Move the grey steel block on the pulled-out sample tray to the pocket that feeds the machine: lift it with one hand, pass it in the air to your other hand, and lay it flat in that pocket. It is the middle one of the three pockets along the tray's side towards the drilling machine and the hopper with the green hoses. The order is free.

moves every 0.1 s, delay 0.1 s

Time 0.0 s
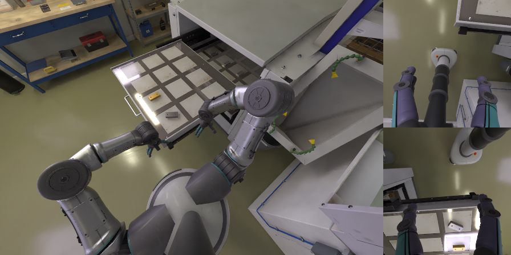C563 R517647318500600500420500441083t500450596i508549597m492549597e546562295 L462645292500600500580500560083t500550596i508451597m492451597e425586254

hold
R496499505501498502500t500504500i500496500m500496500 L497498502503502501500t500496500i500504500m500504500
R490499514503496504500t500507500i500493500m500493500 L493496506509506503500t500493500i500507500m500507500
R482498524505493507500t500510500i500490500m500490500 L490494509513508505500t500490500i500510500m500510500
R476497532507491510500t500510502i500493502m500493502 L488494509514509506500t500489500i500511500m500511500
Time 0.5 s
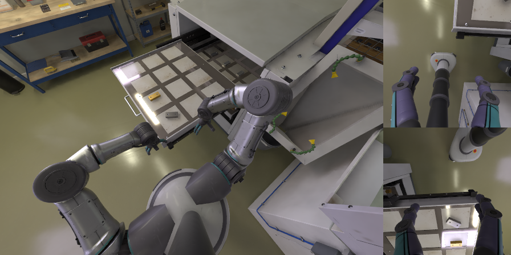C563 R512646324494600504423498436074t500457596i508542597m492542597e546564298 L459644295496599511584497554075t500544596i508457597m492457597e424584252

R473497537508490511500t500499500i500501500m500501500 L489494509514509505500t500493501i500502501m500502501
R473497538509489511500t500499499i500499499m500499499 L489494510514509505500t500484501i500512501m500512501
R472497538509489512500t500500499 L488494510514509505500t500503500i500501500m500501500
R472497538509489512500t500502499i500498499m500498499 L488494509514509505500t500502499i500502499m500502499
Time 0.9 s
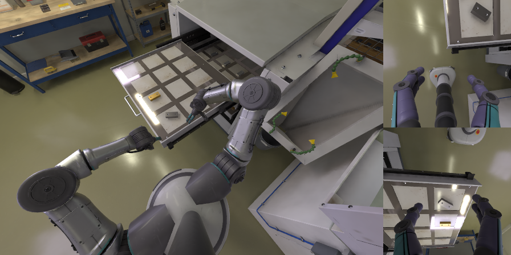C563 R500645340476596514435494424069t500459596i508539597m492539597e546571307 L454641300492594532591494541053t500531598i508467598m492467598e422582248

R472497538509489512500t500516500i500490501m500490501 L488494509514508505500t500504499i500499499m500499499
R472497538509489512500t500501500i500499500m500499500 L488494509514508506500t500494500i500505500m500505500
R472497538508489512500i500501500m500501500 L488494510514509506500t500477497i500518498m500518498
R472497538508489512500 L489494510514509505500t500497500i500501500m500501500
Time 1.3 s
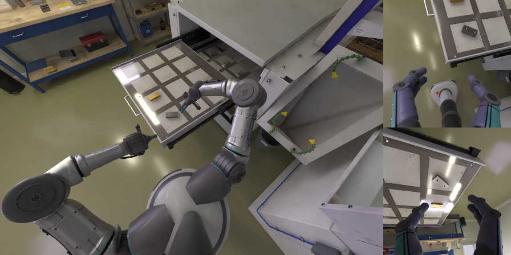C563 R488644357457588520450495414060t500464597i508536597m492536597e545582316 L449639304490585552596494527048t500530597i508470597m492470597e419581244

R473498538509490511500 L489494509514509505500t500505499i500495499m500495499
R473497538509490511500 L488495509514509505500i500490500m500490500
R476497532507491510500 L488495509513509505500
R483498524505493508500 L489495509513508505500
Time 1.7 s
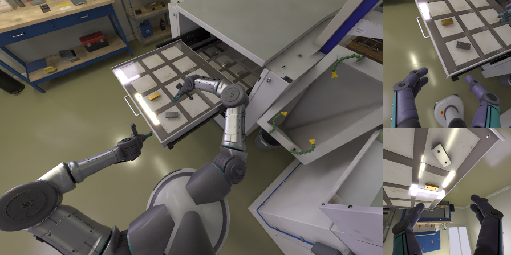C563 R477643372441578522463498407066t500461596i508538597m492538597e537596322 L444636308493571570599497513056t500534596i508466597m492466597e414583240

R490499514504496505500 L492496506509506504500
hold
L500499500501500500500
hold
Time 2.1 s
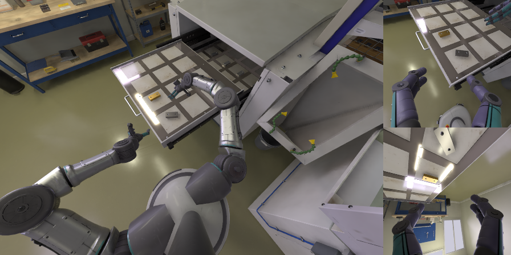C563 R474642376437574522467500406066t500461596i508538597m492538597e535599324 L442635310494565576600500508057t500535596i508466597m492466597e412584239

hold
R500501500 L500501500
R500505500e499507500 L500505500e499507500
R500511500e500513500 L500511500e499513499
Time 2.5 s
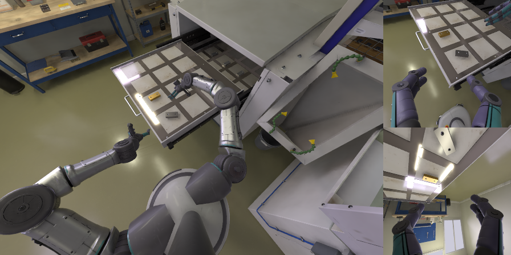C563 R474643376437574522467500406066t500461596i508538597m492538597e534599324 L442635310494565576600500508057t500535596i508466597m492466597e412585239

R500517500e500518500 L500517499e500518499
R500521500e500521500 L500521499e500521500
R500526500e500524500 L500526500e499524501
R500527500e500524501 L500527500e499525502
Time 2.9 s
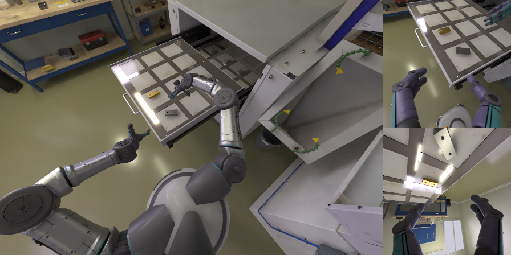C563 R474643376437574523466500406066t500461596i508538597m492538597e534600324 L442636310494565576600500508057t500535596i508466597m492466597e412585239

R500522499e500521500 L500522500e500522501
R500520499e500520500 L500520500e500521500
R501519499e500521500 L500519499e500520499
R501522500e500522500 L500522499e500522500
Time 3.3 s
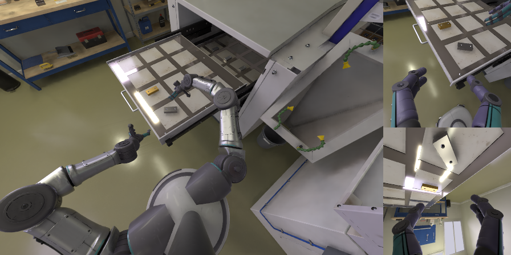C563 R474644376437574522467500406066t500461596i508538597m492538597e534600324 L442637310494565576600500508057t500535596i508466597m492466597e412586239

R500522500e499522500 L500523500e500522500
R500522500e499523500 L500522500e500522500
R500521500e500523500 L500520500e500522500
R500521500e500522500 L501520500e500521500
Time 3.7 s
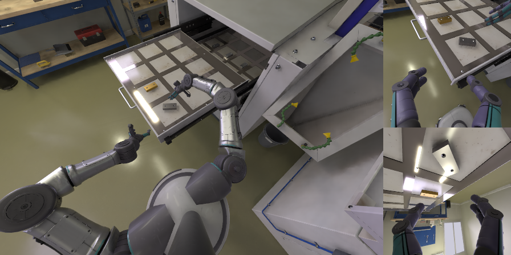C563 R474644376437574522467500406066t500461596i508538597m492538597e534600324 L442637310494565576600500508057t500535596i508466597m492466597e412586239

R500521499e500521500 L500521500e500521500
R500521499e500521500 L500522499e500522500
R500522500e500522500 L500522499e500522500
R500521500e500522500 L500521500e500521500
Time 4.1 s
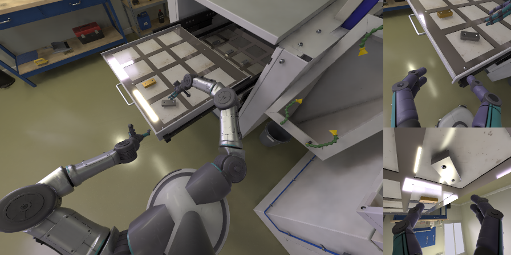C563 R474644376437574522467500406066t500461596i508538597m492538597e534600324 L442637310494565576600500508057t500535596i508466597m492466597e412586239

R500520500e500521500 L500520500e500521500
R500517500e500519500 L500518500e500519499
R500513500e500517499 L500513500e501516498
R500507499 L500507500e501509498
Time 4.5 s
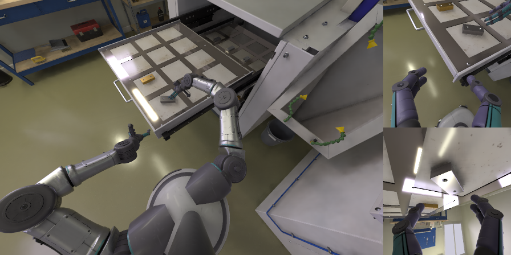C563 R474643376437574522467500406066t500461596i508538597m492538597e534600324 L442636310494565576600500508057t500535596i508466597m492466597e412585239

hold
hold
hold
hold
hold
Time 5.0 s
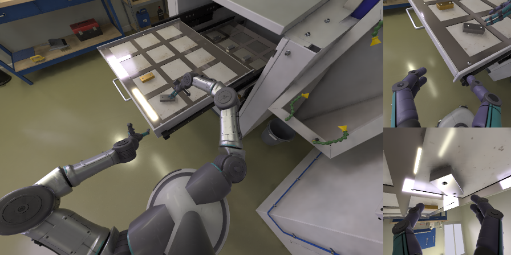C563 R474642376437574522467500406066t500461596i508538597m492538597e535599324 L442635310494565576600500508057t500535596i508466597m492466597e412585239

R496508503500493501500
R493517506501486503500
R493522505501485504500
R496522502501488504500t500502500i500499500m500499500
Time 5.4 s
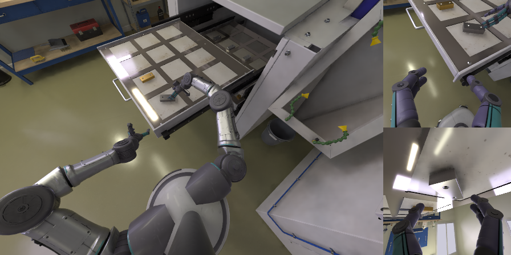C563 R472648378432572513481500402066t500461596i508538597m492538597e529608325 L442635310494565576600500508057t500535596i508466597m492466597e412585239

R499520500500493502500t500505500i500495500m500495500 L501500499
R500516500t500509500i500492500m500492500
R500509500t500510500i500489500m500489500
Rt500508500i500489500m500489500
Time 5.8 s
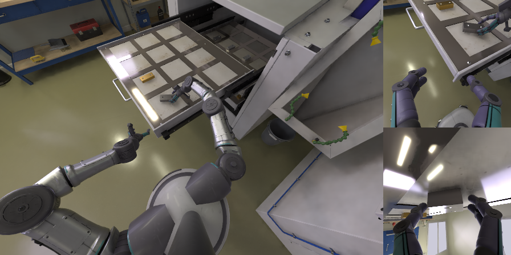C563 R471655378430571509488500401052t500469596i508532597m492532597e524614325 L442635310494565576600500508057t500535596i508466597m492466597e412585239

Rt500505500i500490500m500490500
Rt500504500i500495500m500495500
Rt500505500i500495500m500501500
Rt500501499i500495499m500494499
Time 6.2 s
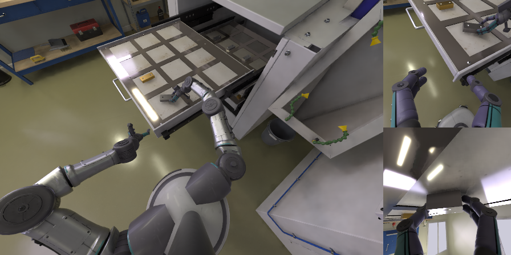C563 R471655378430571509487500401041t500474596i508525597m492527597e524614325 L442635310494565576600500508057t500535596i508466597m492466597e412585239

Rt500515496i500484496m500482496
Rt500527489i500474491m500472491
Rt500530487i500474491m500472490
Rt500528489i500476493m500474492
Rt500525491i500478494m500476493
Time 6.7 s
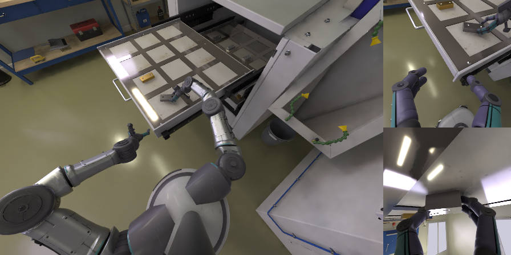C563 R471655378430571509488500401037t500475596i508522596m492524596e524614325 L442635310494565576600500508057t500535596i508466597m492466597e412585239

Rt500520494i500482496m500480495
Rt500519495i500483496
Rt500518495i500484496m500482496
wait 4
Re503507499
hold
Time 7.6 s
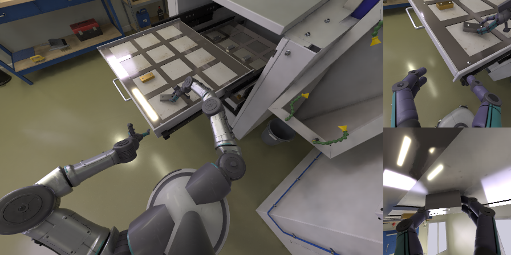C563 R471655378430571508488500401037t500474596i508522596m492524597e525615325 L442635310494565576600500508057t500535596i508466597m492466597e412585239

Rt500520495i500483496
R500499499501502500500t500519495i500484496e509503501
R498496495500509499500e523497501
R496495490500516499500
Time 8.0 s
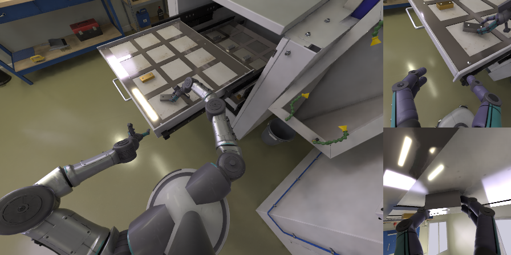C563 R471655377431571512482500402037t500474596i508522597m492523597e530616325 L442635310494565576600500508057t500535596i508466597m492466597e412585239

R494495485500518500500t500521494i500483496m500481495
R494497482500519500500t500524493i500481495m500479494 L499500499
R494498481499519500500t500526491i500480494m500478493 L496499497497500500500
R494498481499519500500 L494499495494500500500
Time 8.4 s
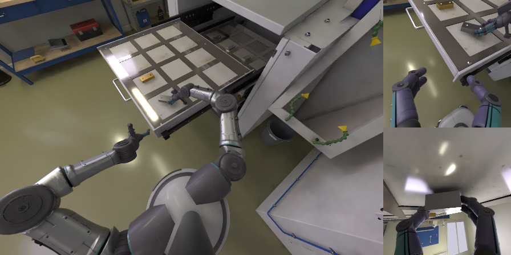C563 R469654371437572531456500410037t500474596i508522597m492523597e537607324 L441636310494566574600500508057t500535596i508466597m492466597e412584238

R495499482499519500500t500524492e491472497 L493499494493501500500
R495499482499518500500t500523493i500481494m500480494e491480497 L493500494493500499500
R494499483499518500500e492490498 L493499495493500499500
R493498483499519500500 L492499494493500500500
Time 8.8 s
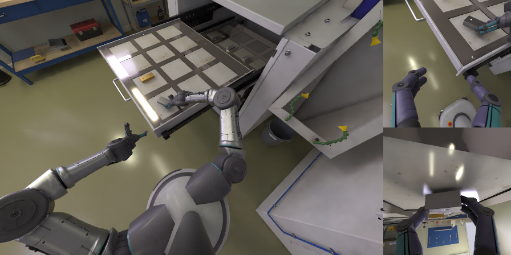C563 R466654363448573545434499425037t500474596i508521597m492523597e533598323 L438635307495574567600500508057t500535596i508466597m492466597e413581236

R493498483500520500500 L492499494493500500500
R494498483500520500500 L493499494493500499500
R494498483500519500500 L494500495493500499500
R494499483500519500500 L495499496495500500500
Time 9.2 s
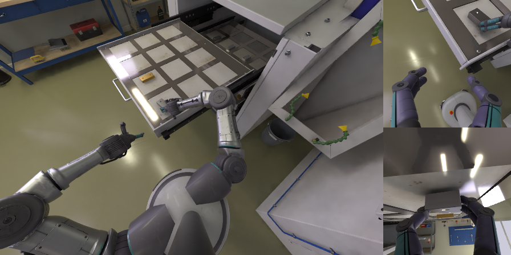C563 R464654356463573558415499447037t500474596i508521597m492523597e528597323 L435635305496581559600500508057t500535596i508466597m492466597e413579234

R493499482499519500500
R493499482499519500500
R494499483499519499500e477502496
R494499483500518499500
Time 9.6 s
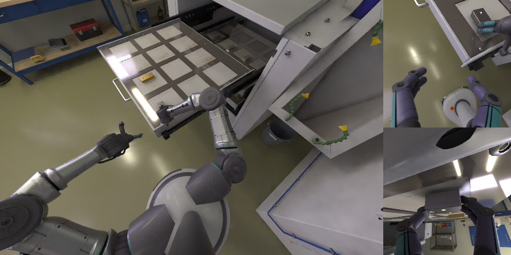C563 R461654349481574565404499473037t500474596i508521597m492523597e518597322 L435635305495582557600500508057t500535596i508466597m492466597e413579234

R494499483500518500500
R493499483499519500500
R493500484499518499500
R495502487499516499500t500516497i500487497m500486497
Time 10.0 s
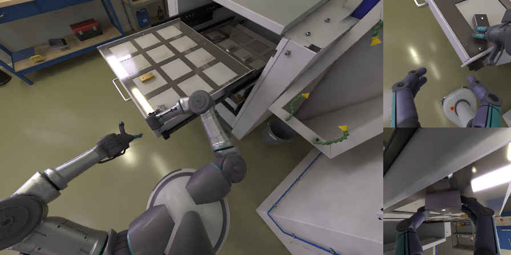C563 R458654343500574567400500500037t500474596i508522597m492523597e508598318 L435635305495582558600500508057t500535596i508466597m492466597e413579234

R497502491500509500500t500505500i500496500m500496500
Rt500499500i500501500m500501500
hold
R500501499i500501500m500501500
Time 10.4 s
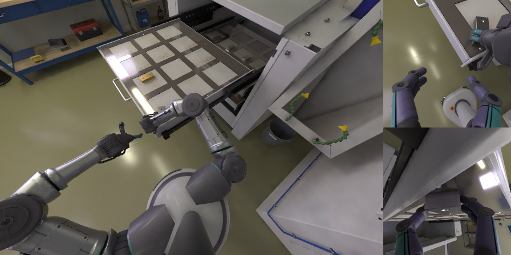C563 R457654341505574567400499509041t500471596i508522597m492524597e505598317 L435635305495582558600500508057t500535596i508466597m492466597e413579234

R500498499t500500499i500502500m500501500
R501493500t500498500i500504500m500503500
R501482501499498499500t500494500i500510500m500508500
R504473501499495499500t500492500m500508500e513486502
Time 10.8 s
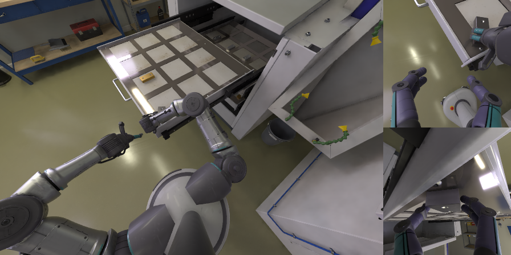C563 R458650341505574567400500507046t500469596i508526597m492527597e506596317 L435635305495582558600500508057t500535596i508466597m492466597e413579234

R512469502499489499500t500495500e526484506 L500500500
R520470504499484499500t500499500 L501500502
R528475505498482498500 L507502510
R532480505498482498500 L514503520
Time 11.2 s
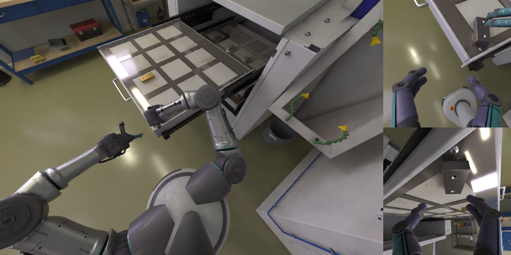C563 R465638342493576565401502487056t500465596i508533597m492533597e521589320 L436635307495582558600500508057t500535596i508466597m492466597e414579236

R535483506498482498500t500501500 L521505531
R535483506498482498500 L525506539
R535483505498483498500 L527507542
R535484505498483498500 L527506542
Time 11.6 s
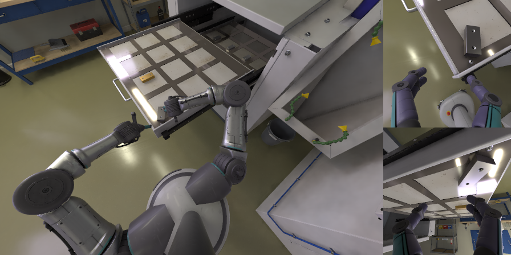C563 R480631344478578559408504461056t500466596i508533597m492533597e544587319 L446638322495582557600500508057t500535596i508466597m492466597e424584251

R535484505498482498500e550517490 L526506541
R534484505498482498500 L525506539
R529487505499485498500 L520505531500500500500
R521490503499489499500 L513503521
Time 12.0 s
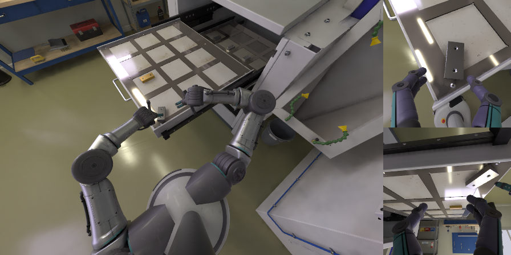C563 R494625346466580550421504439055t500466596i508533597m492533597e562595314 L456641338496582557600500507057t500535596i508466597m492466597e437594263

R511494501499494500500 L506501510
R503498500500498500500 L501500503
hold
hold
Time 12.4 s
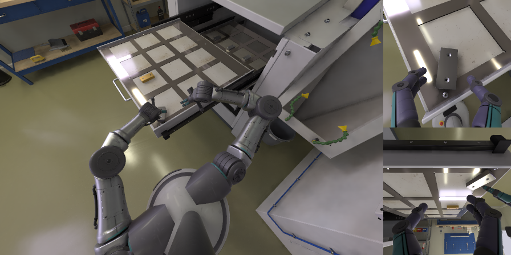C563 R497624346464580547424504435055t500466596i508533597m492533597e565597312 L458641341496582557600500507057t500535596i508466597m492466597e440596265

hold
L500509502498501500500
L501519504496502500500
L501523505497502500500
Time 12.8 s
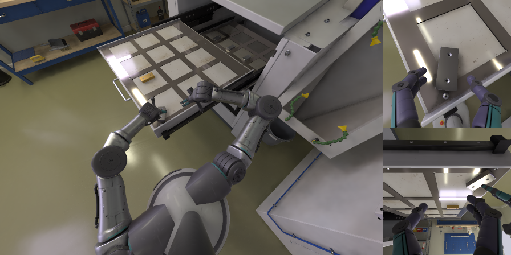C563 R497624346464580547424504435055t500466596i508533597m492533597e565597312 L458645342496584555600500506057t500535596i508466597m492466597e441599267

L501523505498501500500t500497500i500502500m500502500
L501519504498501500500t500494500i500505500m500505500
L501513503
L501507502t500497500i500505500m500505500
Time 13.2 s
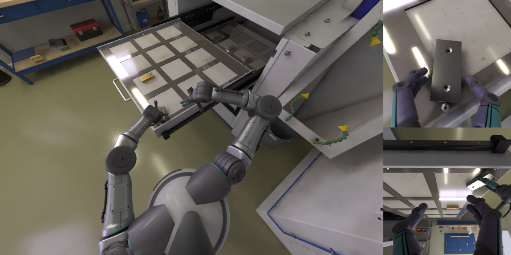C563 R497624346464580547424504435055t500466596i508533597m492533597e565597312 L458654344497585553600500504050t500530596i508469597m492469597e444606268

Lt500499500i500505500m500505500
Li500505500m500505500
Lt500499500i500505500m500505500
Lt500497500i500505500m500505500
Lt500496500i500499500m500499500
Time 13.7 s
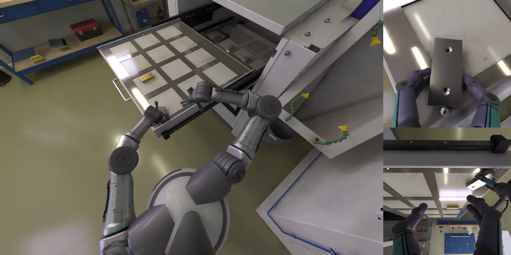C563 R497624346464580547424504435055t500466596i508533597m492533597e565597312 L458654344497585553600500504044t500529596i508474597m492473597e445607269

Lt500495500i500499500m500499500
Lt500495500
Lt500495500
Lt500493499i500506499m500506499
Lt500480494i500517497m500517497
Lt500469485i500527492m500526492
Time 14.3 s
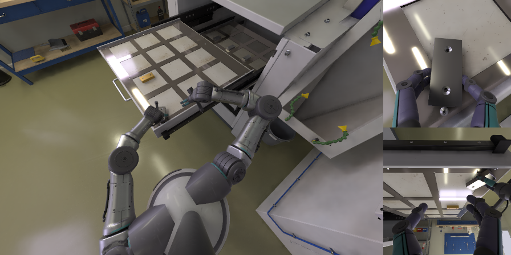C563 R497624346464580547424504435055t500466596i508533597m492533597e565597312 L458654344497585553600500504037t500523596i508475597m492475597e445607269

Lt500467482i500528491m500527491
Lt500466481i500528490m500528490
L499498499
L499493500
R500499500501499500500 L499487501501501500500m500529490
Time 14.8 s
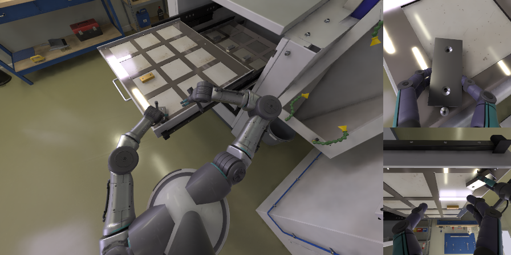C563 R497624346464580547424504435055t500466596i508533597m492533597e565597312 L458654344497585552600501504036t500522595i508475597m492475597e445607268

R497499501503493499500 L500485501503506503500
R493500501506487497500 L499487501505512506500
R490501501507485497500 L499488500506515507500
R490500501507484497500 L499488500507516508500
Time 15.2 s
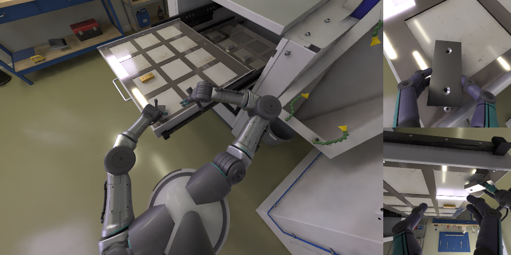C563 R494624347460579547433510426055t500466596i508533597m492533597e565597313 L458649344499582557600506493036t500522595i508475597m492475596e442603267

R490500501507484497500 L500489500507516508500
R490501502508484498500 L499490501507516508500
R490501502508484498500 L499491501506516508500
R491500502507484497500 L499491501506516508500
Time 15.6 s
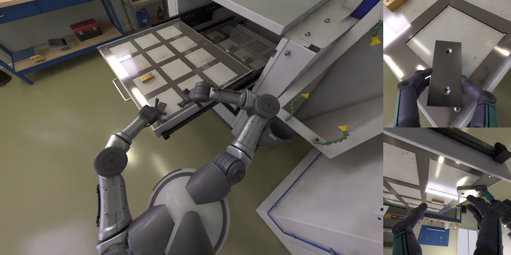C563 R490624348452575545453521414055t500466596i508533597m492533597e563596313 L458645345504577564594520471036t500522595i508475597m492475596e438601266

R491500501507484497500 L499490501507516507500
R490500501507484498500 L499490502507516507500
R490500501507483498500 L499491502506515508500
R491500502507484497500 L498491502506515508500
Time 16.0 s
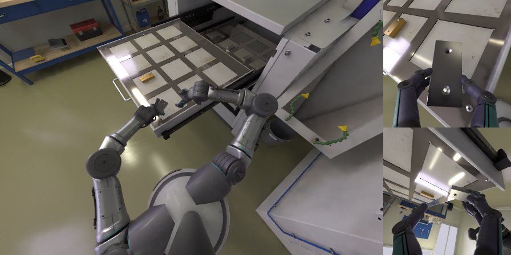C563 R486624348445573540476532408055t500466596i508533597m492533597e562596314 L457642346512571569581533452036t500522595i508475597m492475597e434601264

R491500502508484497500 L498491503507516507500
R490500502508484498500 L498491504507516507500
R490500501507484498500 L498492504506516508500
R490500501507484497500 L498492504506516508500
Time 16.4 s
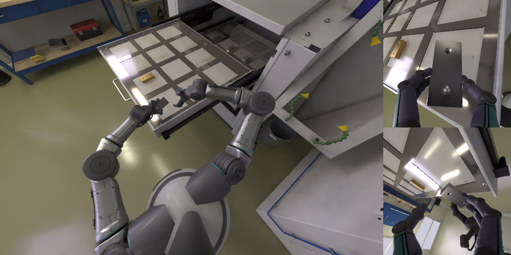C563 R481625350438571534499543410055t500466596i508533597m492533597e559596316 L457639348520566572564547439036t500522595i508475597m492475597e432604264

R490500502507484497500 L497492504507516508500
R490500502507484498500 L497492504507515507500
R490500501508484498500 L499495502504509504500
R491500501508484497500
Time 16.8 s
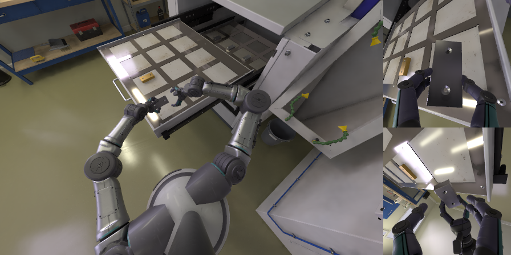C563 R477625350434570526522552417055t500466596i508533597m492533597e556595317 L456636350530563572544558431036t500522595i508475597m492475597e432608264

R491500502507484497500 L500498500
R491500502507485498500
R494500500505490499500 L500498499
hold
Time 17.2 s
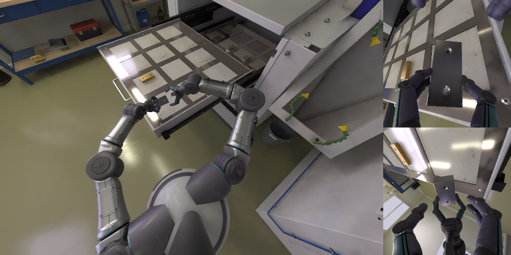C563 R473625351432570519541559430055t500466596i508533597m492533597e552595319 L456636350530563572543559431036t500522595i508475597m492475597e432608264

hold
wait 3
L501497499
R501499500
hold
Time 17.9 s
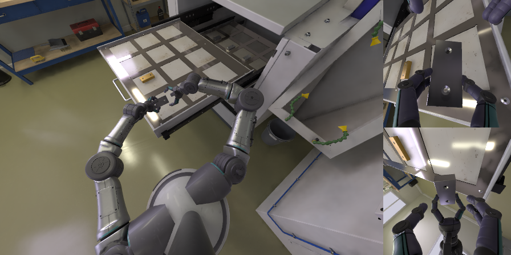C563 R473625351431570518542559431055t500466596i508533597m492533597e552595319 L456636350530563572543559431036t500522595i508475597m492475597e432607264

hold
hold
R492507502e492505504
R484516504499499501500
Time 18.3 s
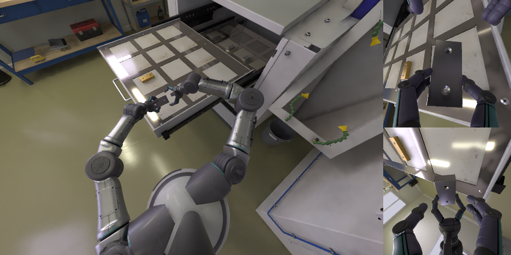C563 R473625351431570519542559431056t500466596i508533597m492533597e551596320 L456636350530563572543559431036t500522595i508475597m492475597e432607264

R479520505
R480519505500499501500t500502500i500498500m500499500
R484516503t500505500i500495500m500496500
R489511502
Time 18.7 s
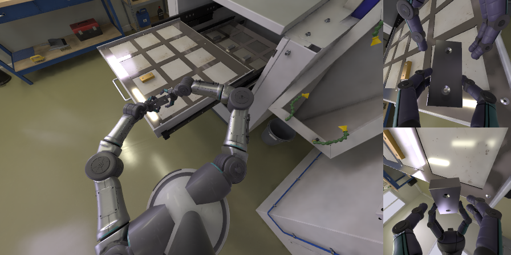C563 R464633354430570517543559432054t500467596i508532597m492532597e543598322 L456635350530563572543559431036t500522595i508475597m492475597e432607264

R494505501t500504500i500495500m500496500
Ri500495500m500495500
Rt500502500i500495500
Ri500495500m500495500 Lt500467483i500529489
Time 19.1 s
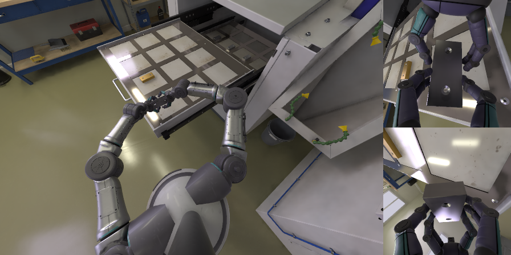C563 R462635354430570517542559432045t500471596i508526597m492527597e541599323 L456635350530563572543559431036t500522595i508475597m492475597e432607264

Rt500504500i500495500m500495500
Rt500505500i500499500m500495500
Rt500505500i500501500m500498500
Rt500507499i500494499m500494499
Rt500520494i500482495m500483495
Rt500531486i500472490m500473490
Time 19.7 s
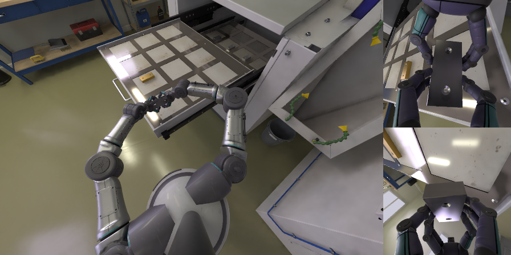C563 R462635354430570517542559432039t500475596i508525597m492524597e541599323 L456635350530563572543559431036t500523595i508476597m492476597e432607264

Rt500533484i500471489m500471489
Rt500534483i500471489m500471489
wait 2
L500499500500500501500t500481494i500516496m500515497
L500499499t500499500i500501500m500501500
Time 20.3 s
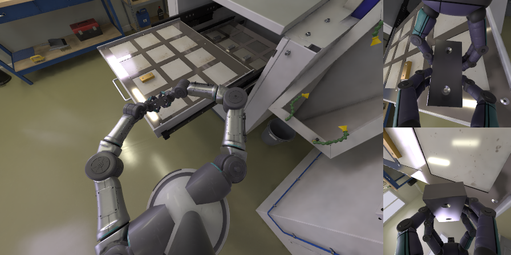C563 R462635354430570517542559432036t500476595i508523596m492523597e541599323 L456635350530563572543559431036t500523595i508476597m492476597e433607264

Lt500501500i500499500m500499500
R500499499 L499497497
L496492491t500499500i500499500m500499500
R502498500 L492486483t500499500i500499500m500499500
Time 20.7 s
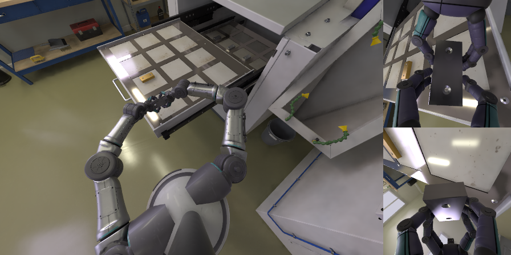C563 R462636354430570517543559432036t500476595i508523596m492523597e541599323 L456635349529563572542559431040t500526596i508474597m492474597e430606263

R509498505 L484481475t500504500i500495500m500495500
R517497510499502501500i500470488m500470487 L476479471t500509500i500492500m500492500
R520498513496508502500 L468481471t500511500i500490500m500490500
R520499514494514503500 L466485474t500509500i500493500m500493500
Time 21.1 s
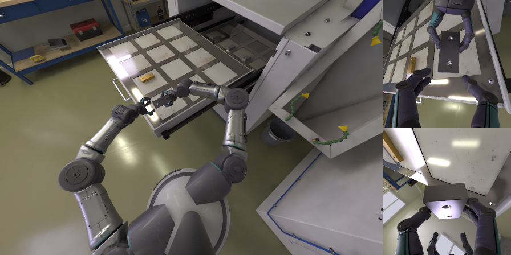C563 R467636357430570518540558430036t500477595i508523596m492524597e545600322 L447627339529563572542559431049t500530596i508469597m492469597e417599253

R519500514493517503500 L471490480t500505500
R519500513493518503500 L479494486
R518500514493518503500 L489497493
R518501514493517503500
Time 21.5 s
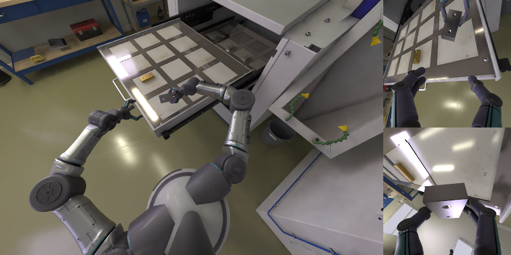C563 R475637364433569528518552416036t500477595i508523596m492524597e549599321 L436623331529563572542559431061t500537596i508464597m492464597e411599246

R518501515493517503500
R518501514493517503500
R518500514493518503500
R518501514493518503500
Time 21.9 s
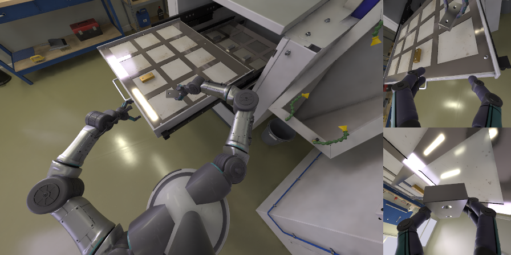C563 R483638370439570537494543410036t500477595i508523596m492524597e552599320 L436623331529563572542559431061t500537596i508464597m492464597e411599246

R518501515493517503500e504502499
R518500515494517503500e503503500
R518500514494517503500
R517501514493517503500
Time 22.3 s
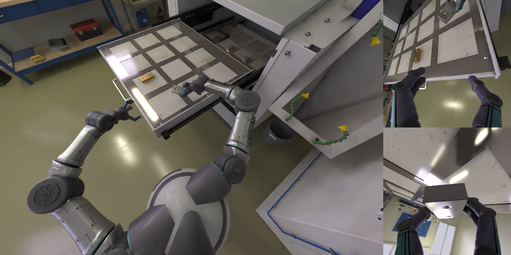C563 R490639377446571545468533411036t500476595i508523596m492524597e553600320 L436623331529563572542559431061t500537596i508464597m492464597e411599246

R517501514493517503500
R517500514493518503500
R518500514493518503500
R517500515493517503500
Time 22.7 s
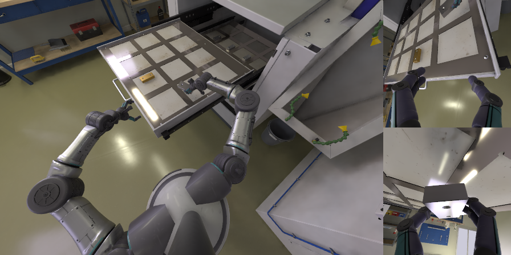C563 R498640384456574550445521419036t500476595i508523596m492523597e552599320 L436623331529563572542559431061t500537596i508464597m492464597e411599246

R517501515493517503500
R517503514493517503500
R516506514494517503500
R514509513494517503500
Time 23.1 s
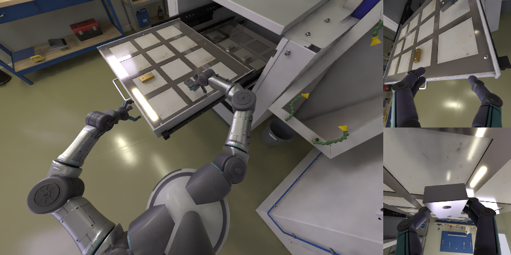C563 R506642390465578552425510435036t500476595i508523596m492523597e548600321 L436623331529563572542559431061t500537596i508464597m492464597e411599246

R509513511493517503500
R505517508493517503500
R501519505495513502500
R499518503497508501500
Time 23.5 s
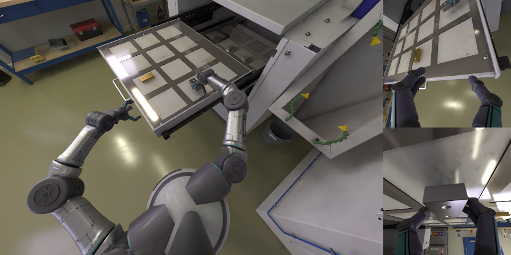C563 R509649395475582551411501455036t500476595i508523596m492523597e542604323 L436623331529563572542559431061t500537596i508464597m492464597e411599246

R499514502499504501500
R500510501
R500504500
hold
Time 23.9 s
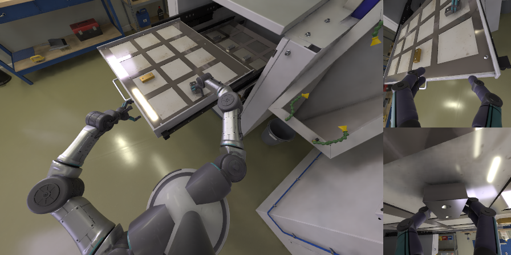C563 R509655396477583551409499459036t500476595i508523596m492523597e540606324 L436623331529563572542559431061t500537596i508464597m492464597e411599246

R500501500500500499500
hold
hold
Rt500526489i500477493m500477492
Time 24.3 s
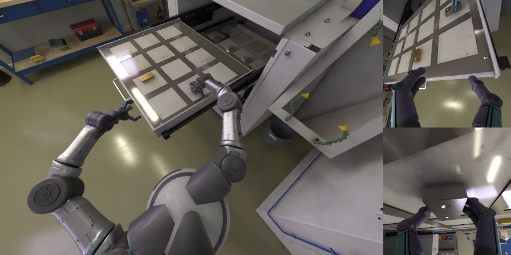C563 R509655396477583551409500459036t500476595i508523596m492523597e539606324 L436623331529563572542559431061t500537596i508464597m492464597e411599246

R501500499t500510498i500492499m500492499
Rt500499500i500500501m500501500
Ri500501500
Ri500501500m500501500
R501499499t500501500i500502500m500501500
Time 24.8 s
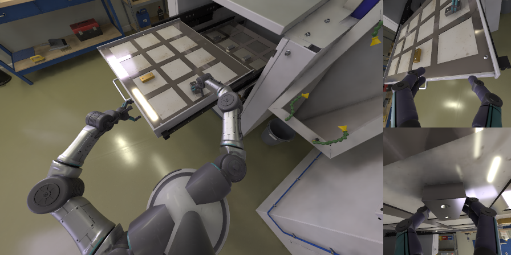C563 R509655396477583551409500459040t500473596i508524596m492525597e540606324 L436623331529563572542559431061t500537596i508464597m492464597e411599246

R502490496t500498500i500503500m500503500
R503478493t500494500i500507500m500506500
R505466489t500489500i500510500m500509500e519481493 L500499499
R506458486t500489500i500512500m500511499e522480491
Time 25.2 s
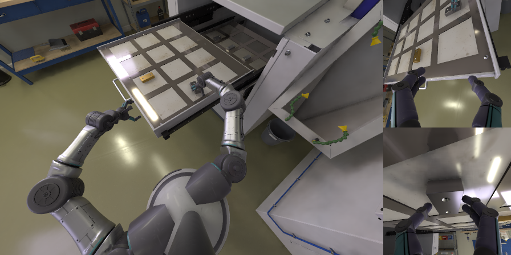C563 R510649394477583551409500459047t500470596i508528596m492528597e545601322 L436623331529563572542559431061t500537596i508464597m492464597e411599246

R507455485i500508500e521480489
R507457485m500505500e518483489
R506466488e513489492
R504476492
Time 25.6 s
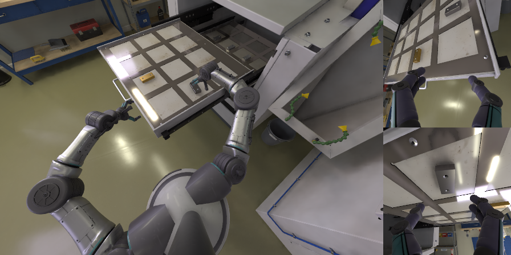C563 R513631387477583551409500459065t500461596i508538597m492538597e552593318 L436623331529563572542559431061t500537596i508464597m492464597e411599246

R502487496
hold
R500499499
hold
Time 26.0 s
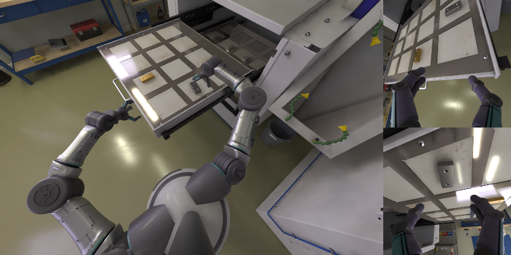C563 R513626386477583551409500459066t500461596i508538597m492538597e553592317 L436623331529563572542559431061t500537596i508464597m492464597e411599246

hold
hold
hold
hold
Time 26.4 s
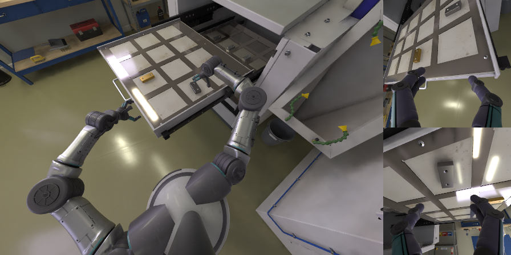C563 R513626386477583551409500459066t500461596i508538597m492538597e553592317 L436623331529563572542559431061t500537596i508464597m492464597e411599246

hold
hold
hold
hold
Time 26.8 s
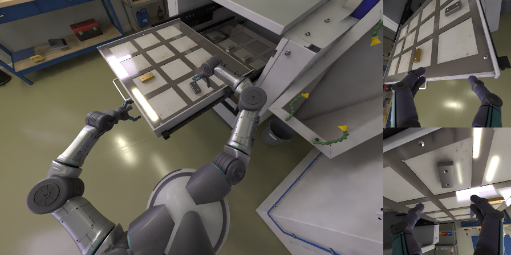C563 R513626386477583551409500459066t500461596i508538597m492538597e553592317 L436623331529563572542559431061t500537596i508464597m492464597e411599246

done
